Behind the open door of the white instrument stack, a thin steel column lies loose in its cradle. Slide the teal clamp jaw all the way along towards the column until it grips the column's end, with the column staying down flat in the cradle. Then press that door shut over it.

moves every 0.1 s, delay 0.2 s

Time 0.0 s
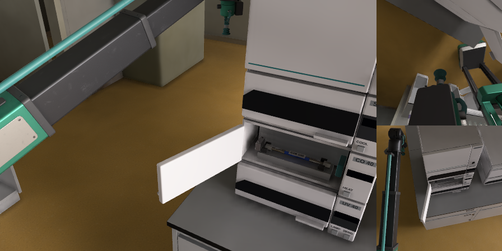C532 R525580498500600500518500402040e509540482

hold
R498501496499499499500
R496502491498496498500
R492503482497493495500
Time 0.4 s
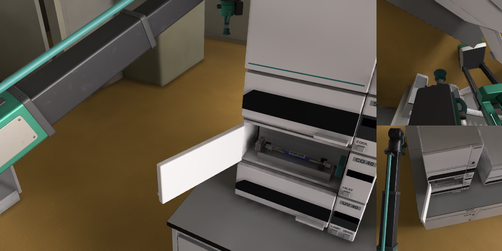C532 R525580497501600499520499402040e508540481

R488506473496489492500
R485508466494487491500
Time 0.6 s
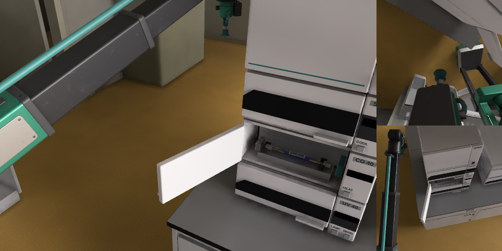C532 R524581494504600497524497403040e505541479

R485508464493486490500
R487509464494486490500
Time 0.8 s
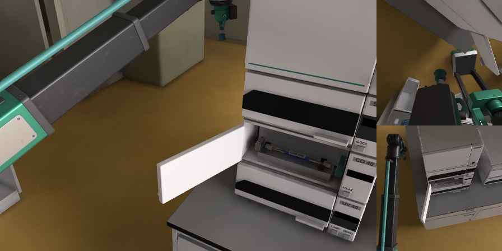C532 R520583487511599494533491406040e499544473

R488509463494486490500
R489509462493486490500
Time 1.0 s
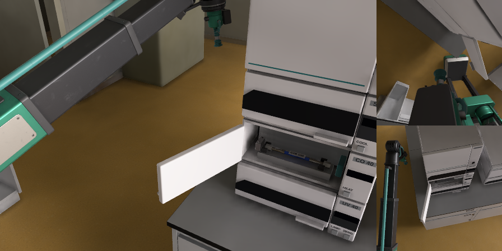C532 R517585479519598491542484411040e492546467

R491510463493486490500
R493511463494486490500
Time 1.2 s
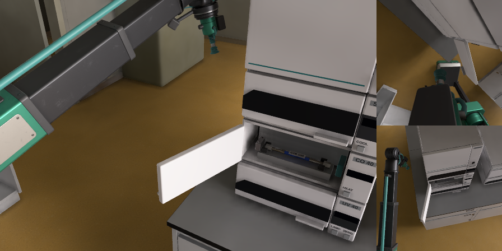C532 R514587469530595488551474418040e485550460

R494512463494486490500
R497513463494486490500
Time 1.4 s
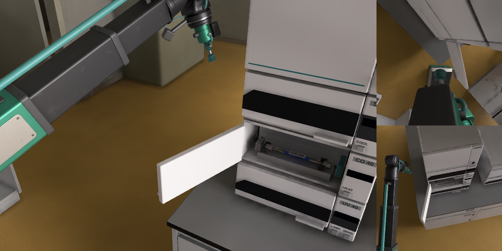C532 R513590461538592488557466425040e479553452

R499514463493486490500
R502515463493486490500
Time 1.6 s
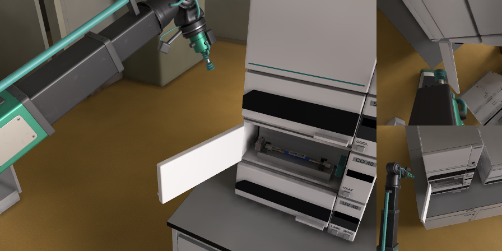C532 R513593453546588488562458434040e474558444

R505516463494486490500
R509516465494486490500
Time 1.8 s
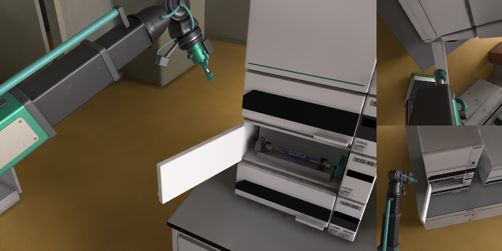C532 R513595447552584489565452441040e470563436

R512516466493486490500
R515516469494486490500
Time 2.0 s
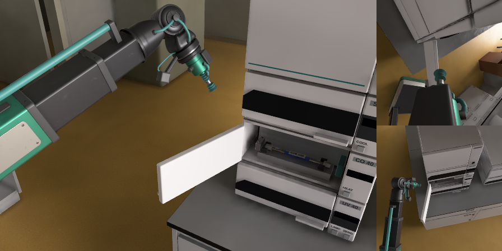C532 R515599439560580491567445450040e468568427

R519517470494486490500
R522518472494486490500
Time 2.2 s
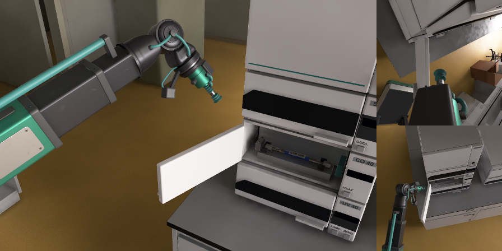C532 R519603430568573495567436462040e467574420

R525519474493486490500
R527517477493486490500
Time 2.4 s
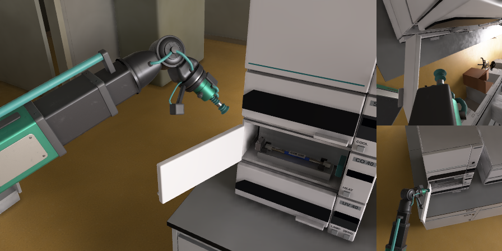C532 R523606426572569498566431470040e468579412

R529517480494486490500
R530517482494486490500
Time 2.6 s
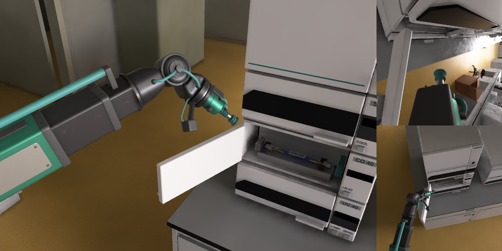C532 R530611419578562504562423484040e471585406

R532517484494486490500
R533516486494486490500
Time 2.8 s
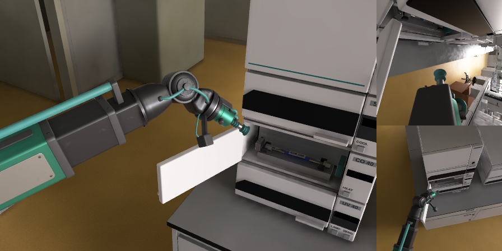C532 R537615416582557510557418494040e475591400

R533516488494486490500
R533515490494486490500
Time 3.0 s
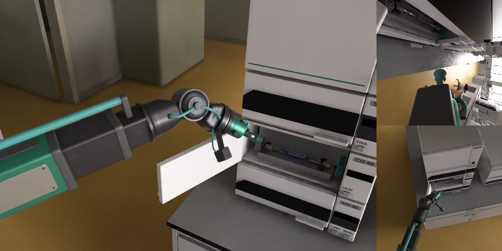C532 R543618413584552515553415501040e480596395

R535516491494486490500
R536516492493486490500
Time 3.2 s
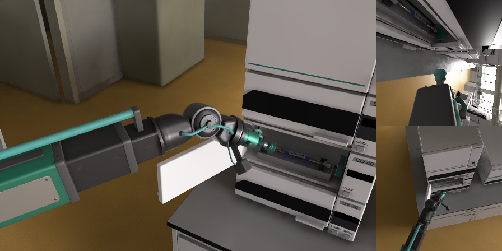C532 R550621411586547522546412510040e486601391

R536514493493486490500
R534513495494487491500
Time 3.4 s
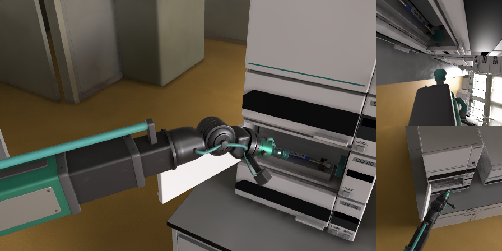C532 R558625409586541529537409519040e493606387

R532512496495488491500
R529511496495489492500
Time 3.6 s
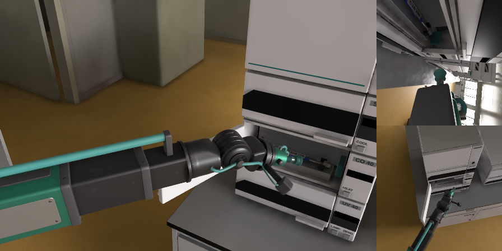C532 R565628408586537536529408526040e500610383

R521508497496492494500
R514505499497494496500
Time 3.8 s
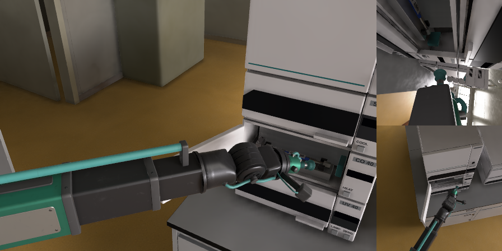C532 R572630407585533542521407531040e507614380

hold
R501500500
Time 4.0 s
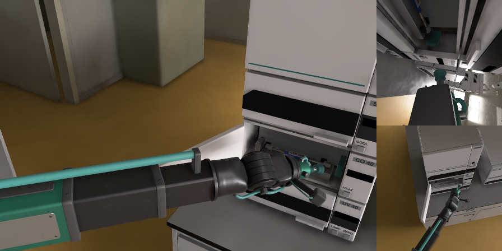C532 R576631407584531545516407534040e511616379

hold
R500500500
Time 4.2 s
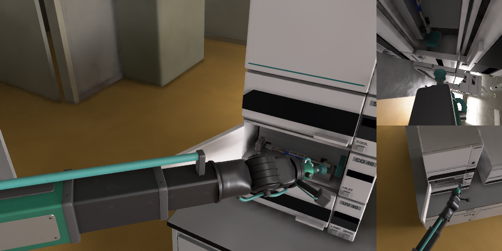C532 R576631407584531545516407535040e511616379

R501501501
R505502505
R510504511
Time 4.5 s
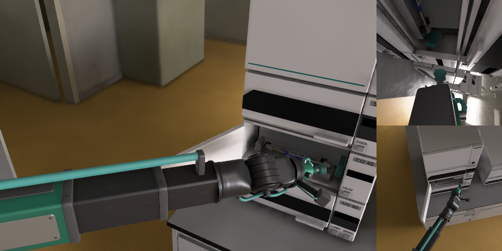C532 R576631407584531545516408535040e511616379

R517508518500501499500
R522510523500502499500
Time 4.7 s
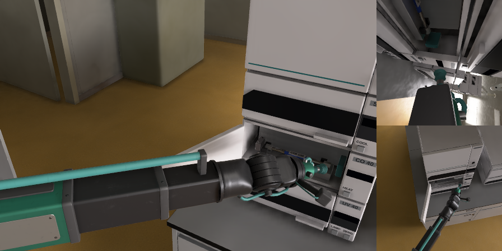C532 R578632409584531545516408535040e513617381

R526509525500502499500
R526506523500502499500
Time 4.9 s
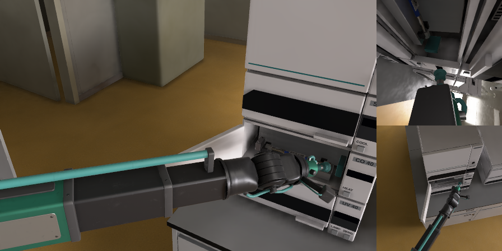C532 R582634414585530544515407534040e518619386

R524503518500502500500
R522500512501503500500
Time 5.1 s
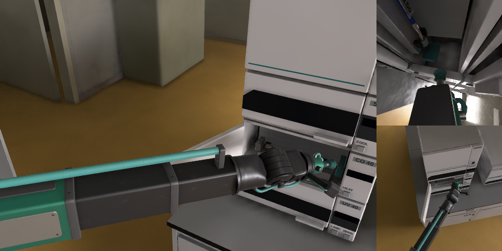C532 R590636421586530542515407534040e523620391

R521499507501503499500
R519500504500503499500
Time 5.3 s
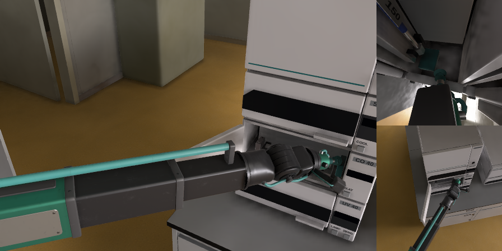C532 R594636423587529540516407533040e528621395

R515501503500502499500
R511501502
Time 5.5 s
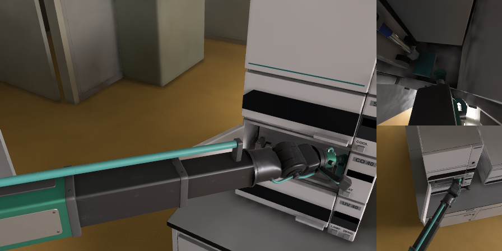C532 R597636423587529539516407533040e532621396

R507504501500501500500
R503508500
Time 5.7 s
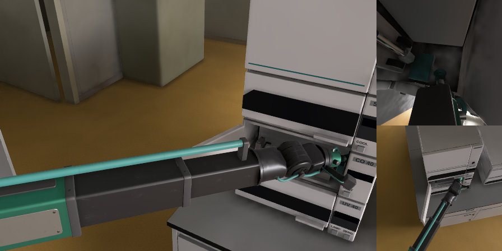C532 R600636424588528539516407533040e534622397

R501510500
R499510500
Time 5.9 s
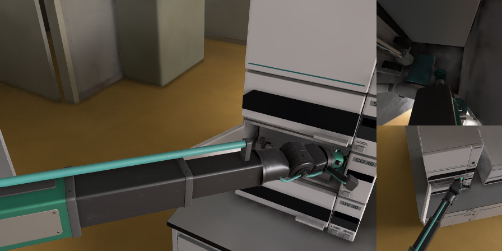C532 R601638424588528538516407533040e535623398

R497508501500499500500
R494506503500497501500
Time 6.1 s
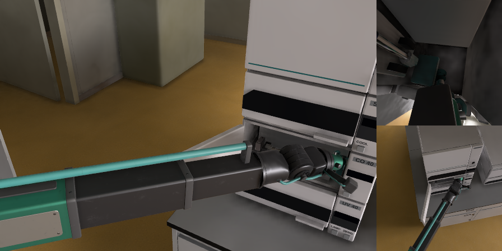C532 R601640424588528538516407532040e535625398

R491505505500496502500
R489505507499496502500
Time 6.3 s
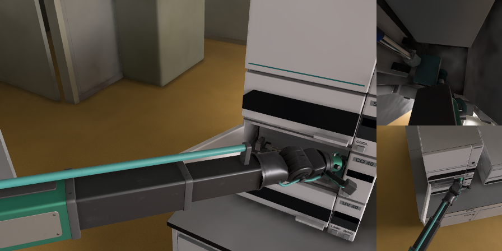C532 R600640424587528539516407533040e535625397

R487505507499496501500
R486504508499495501500
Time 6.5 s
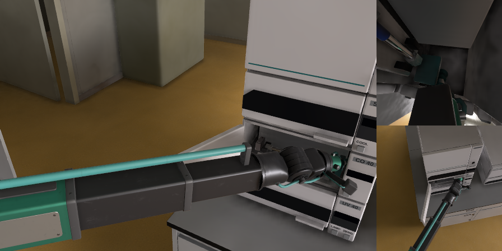C532 R599640425586530541516407534040e534624397

R486505509499495502500
R487507508499495501500
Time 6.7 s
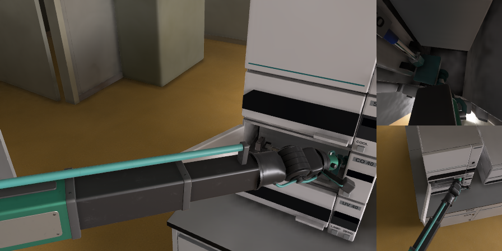C532 R596639426584531545515408535040e532623397

R487506508499495501500
R487506508499495502500
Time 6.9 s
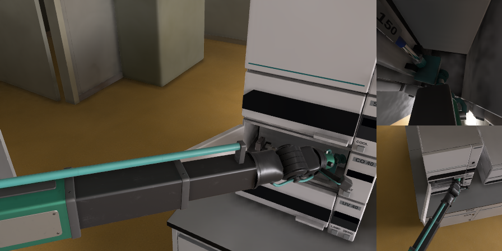C532 R595640427583531547515408535040e531623397

R488506507499495502500
R486506508499495502500
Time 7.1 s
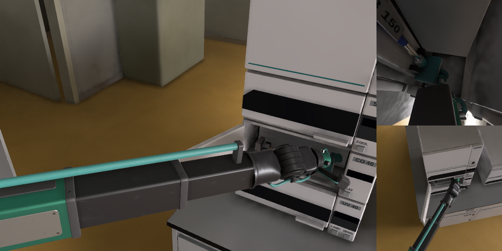C532 R593640428581532549514408537040e530623396

R484506509499496502500
R483506510500496502500
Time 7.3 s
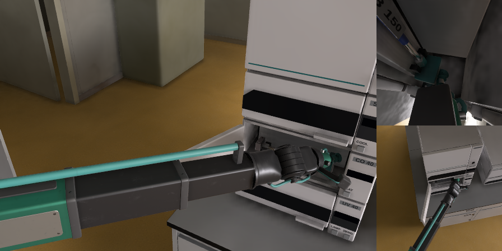C532 R593640428580532550514408537040e531622396

R483506510
R483506510
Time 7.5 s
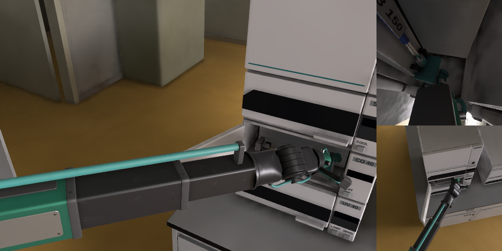C532 R593640428580532551514408537040e531622396

R482506510
hold
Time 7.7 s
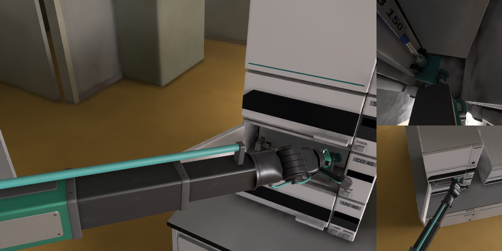C532 R593640428579532551513408537040e531622396

R485506509
R494504504
R501500499
R502494498
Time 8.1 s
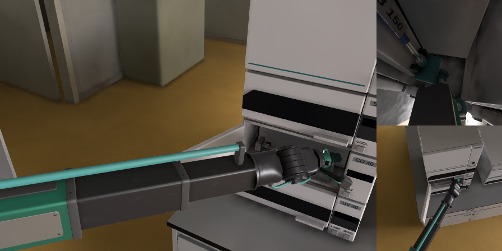C532 R593640428579533552514408537040e531622395

R501490496
R496490489
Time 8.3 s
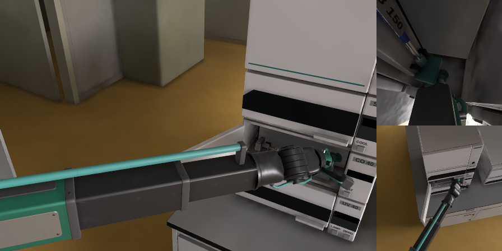C532 R594639428578534553514408538040e532621395

R490491482500501501500
R482493474499502501500
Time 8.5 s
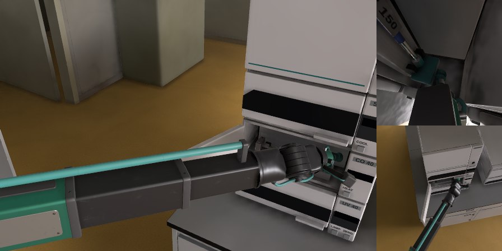C532 R593637427578534553514408538040e532620394

R472494471499504501500
R460492474500508502500
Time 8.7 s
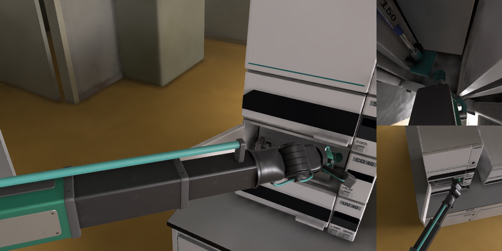C532 R591635423578534552515409538040e528618389

R454490481501511502500
R451489487502513502500
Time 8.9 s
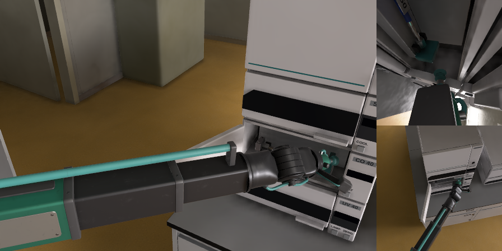C532 R584634416580535549517409538040e519616385

R452489491502514502500
R453489494502514502500
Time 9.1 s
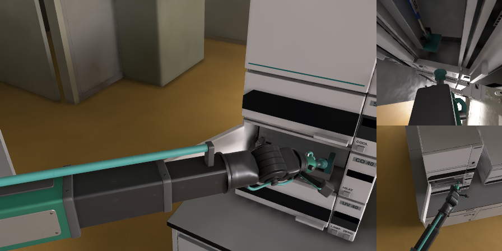C532 R573632412583536542522409535040e506613385

R454489494502514502500
R452488494502514502500
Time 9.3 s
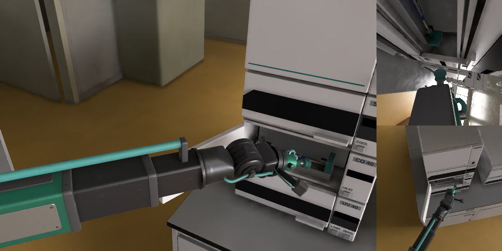C532 R560629410587537531528409530040e495611387

R450487494502515502500
R449488495503517502500
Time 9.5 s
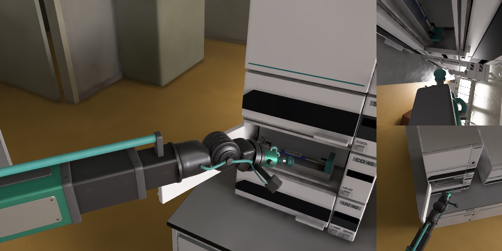C532 R550626409590538523532409526040e483608389

R448488496503518501500
R448488499503518501500
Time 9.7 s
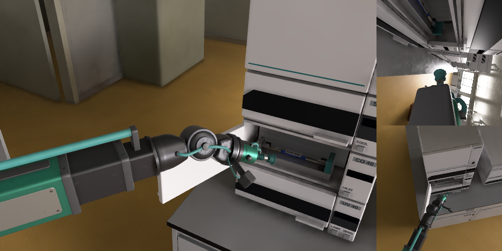C532 R538623408591539512537409520040e472606391

R450489502503518501500
R452490507503519501500
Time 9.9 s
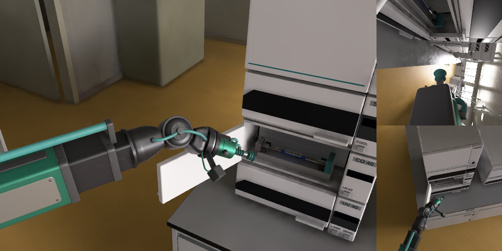C532 R527621408592540500540409512040e461604395

R454492511503519501500
R457495515503519500500
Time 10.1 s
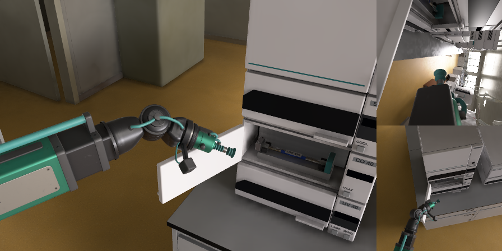C532 R519619408591540492541409507040e452602400

R463497519503519500500
R466502522503519500500
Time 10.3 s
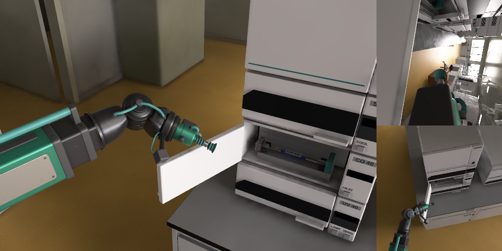C532 R508617411589541480542409499040e445600407

R469509523503518499500
R474520517504516499500
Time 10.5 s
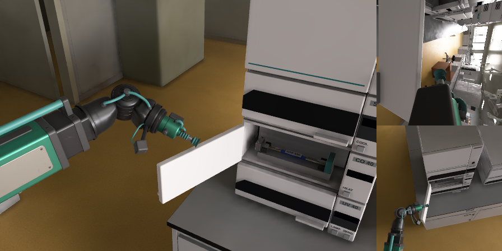C532 R500617416585541468541409491040e441600416

R480531509504513499500
R488531502503509499500
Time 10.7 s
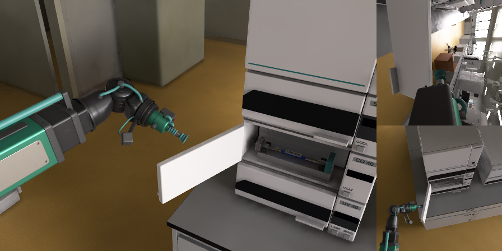C532 R494619420581541458538409483040e438603423

R496522498503504499500
R500512498
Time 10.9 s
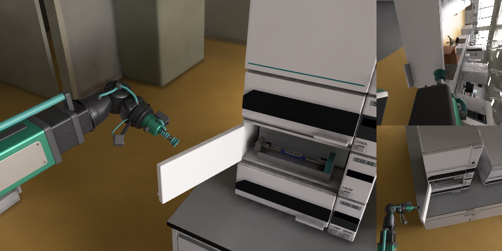C532 R490627422577542452535409478040e437609426

R500504499
hold
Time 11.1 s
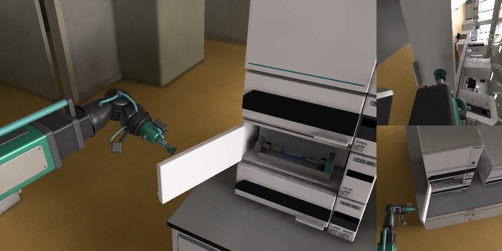C532 R489631421577542451534409475040e437611425

hold
R504501495
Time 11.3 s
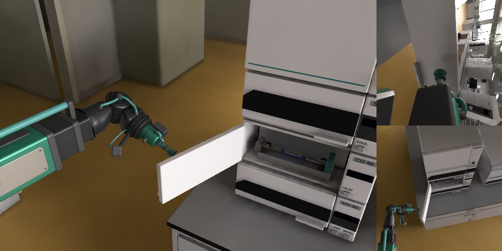C532 R489631421577542451534409475040e436611425

R509502489500499500500
R514503483500498500500
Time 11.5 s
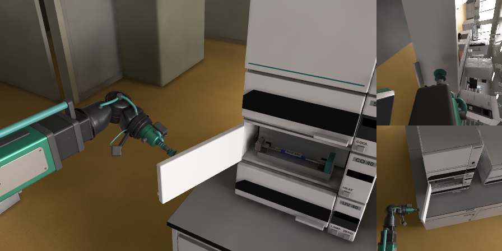C532 R490631420577542451534409475040e437611425

R518503479500495500500
R525502474501490499500
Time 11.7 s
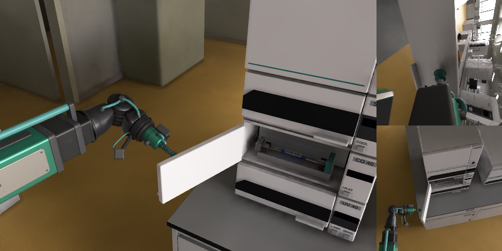C532 R493632417577542452534409475040e439612421

R531501471503485499500
R536501471503483499500
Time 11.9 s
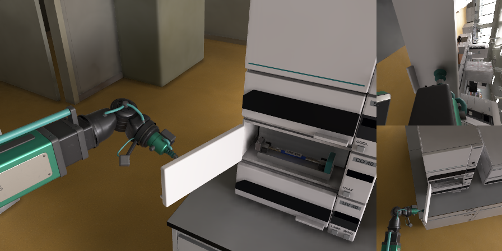C532 R500633410582542461536409478040e441612414

R539501474503482499500
R541500479503482499500
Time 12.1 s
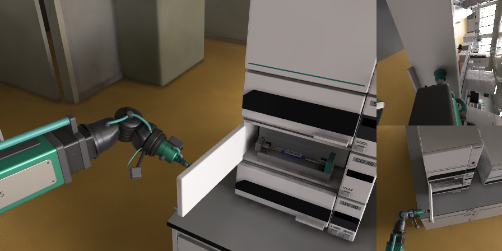C532 R506633405585542470538410480040e445612404

R544500482504482499500
R547501486504481500500
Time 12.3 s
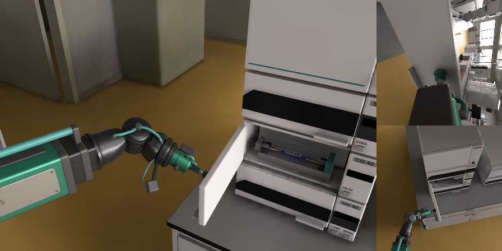C532 R515633400589543482540410483040e451612395

R547501491503482500500
R544500496503483499500
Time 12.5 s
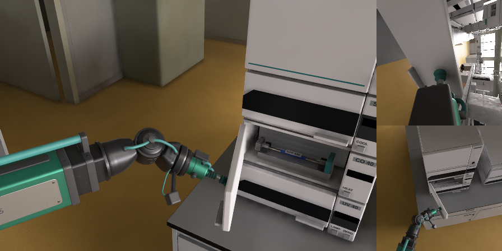C532 R528633396590543500543411487040e459612387

R542500500503484500500
R538500504503486501500
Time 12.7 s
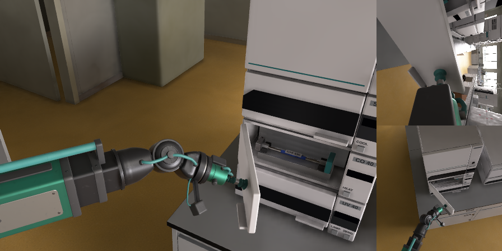C532 R535633396590542509543410489040e468613382

R538500508503486501500
R537501510502486500500
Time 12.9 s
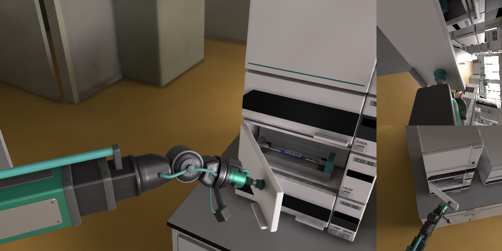C532 R544633396588543520545411492040e478613379

R538501513503485500500
R537501517503484500500
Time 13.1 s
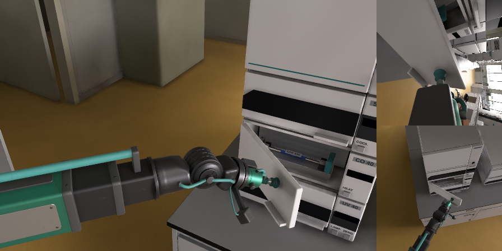C532 R552633398586542530546411495040e487613377

R536500520504484499500
R533500523504485497500
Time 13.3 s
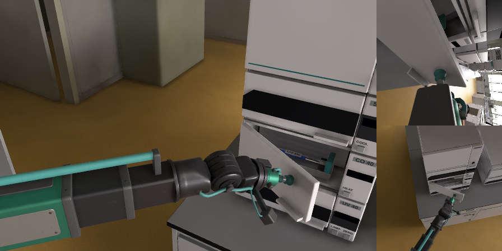C532 R560634402582542540546411498040e497613376

R527500522504487497500
R521500519504489498500
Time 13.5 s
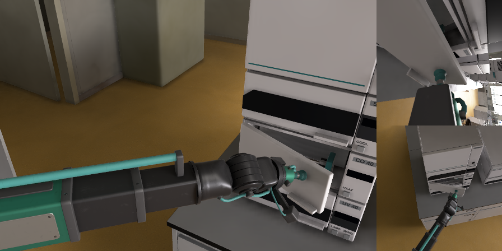C532 R568634407577539551545410500040e506615376

R517499517504491498500
R513500515503493499500
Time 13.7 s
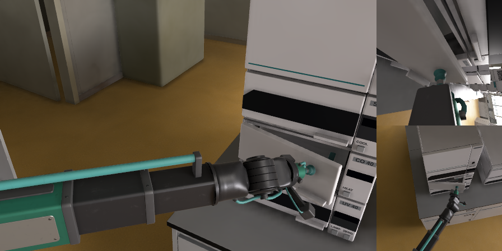C532 R572634411573536558543410501040e513616377

R509501513502494499500
R508500511502495499500
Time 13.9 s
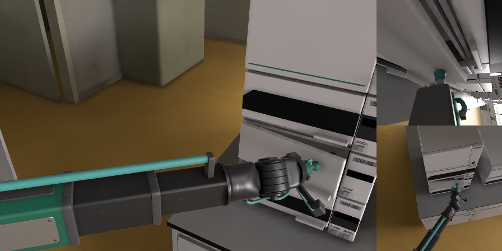C532 R575634414570534563542409502040e517617378

R508500510502496499500
R507500510502497500500
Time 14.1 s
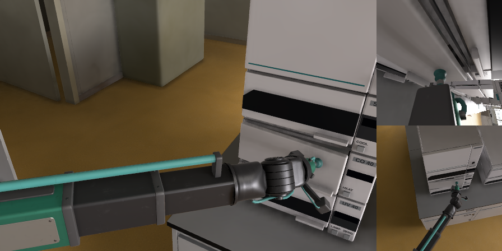C532 R577634417568532566541409502040e520617379

R506500509501498500500
R505500508
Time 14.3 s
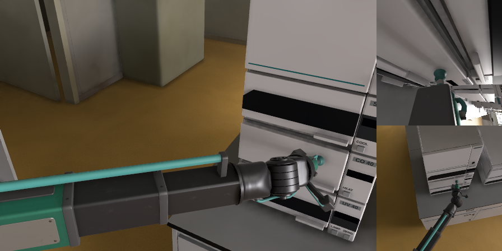C532 R579634420566531568541409502040e523618380

R504500507
hold
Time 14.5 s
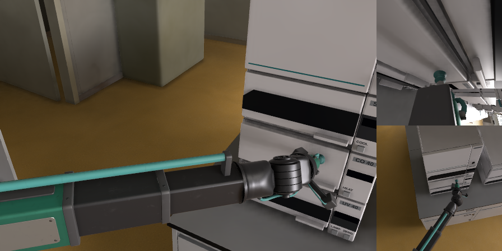C532 R580634421566531569541409502040e524618381

hold
R497499496
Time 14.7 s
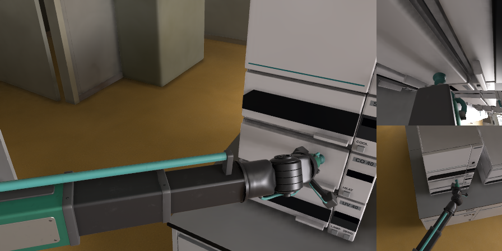C532 R580634421566531569541409502040e524618381

R490497488
R481493478
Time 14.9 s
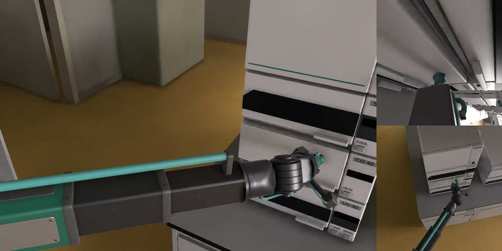C532 R579633420566531569541409502040e523618381

R474489470
R473487469
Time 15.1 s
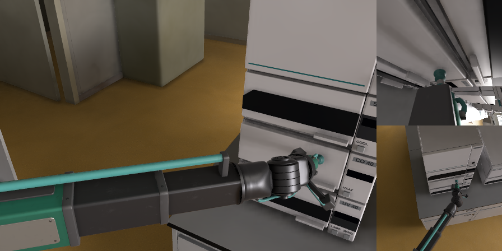C532 R574632414566531569541409502040e520617377

R476489472
R482492479
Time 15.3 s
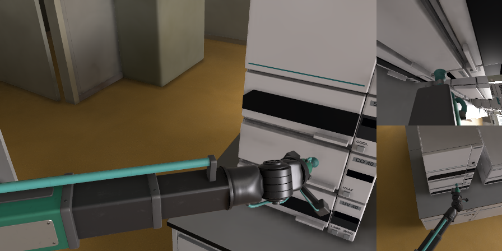C532 R570629409566531569541409502040e513614371

R489495486
R495498494
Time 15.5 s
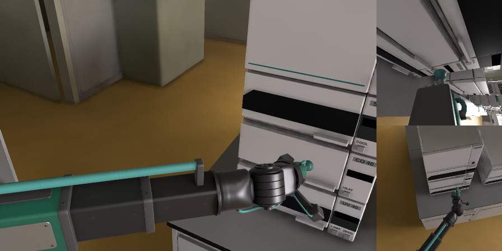C532 R565627404566531569541409502040e509613367

hold
R500500500
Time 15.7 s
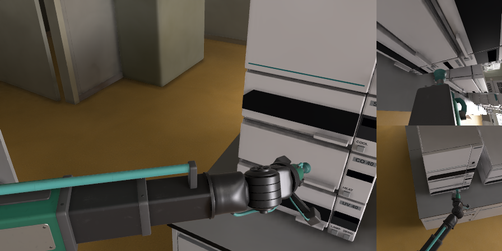C532 R564627403566531569541409502040e508612365

hold
hold
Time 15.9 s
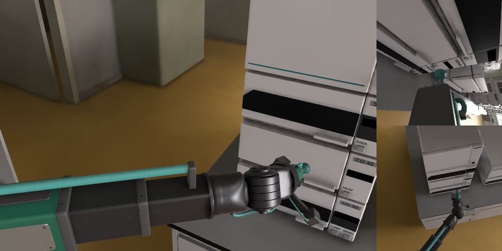C532 R564627403566531569541409502040e508612365

hold
hold
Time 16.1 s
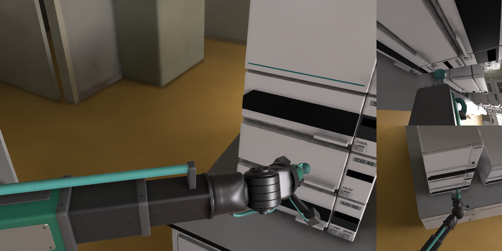C532 R564627402566531569541409502040e508612365

hold
hold
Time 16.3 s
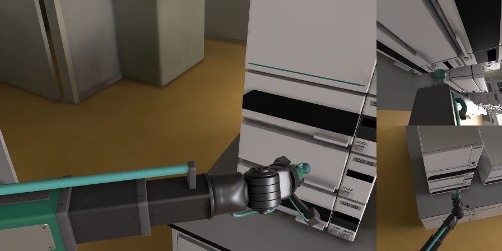C532 R564627402566531569541409502040e508612365

hold
hold
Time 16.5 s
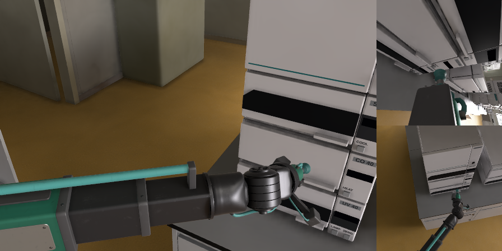C532 R564627402566531569541409502040e508612365

done
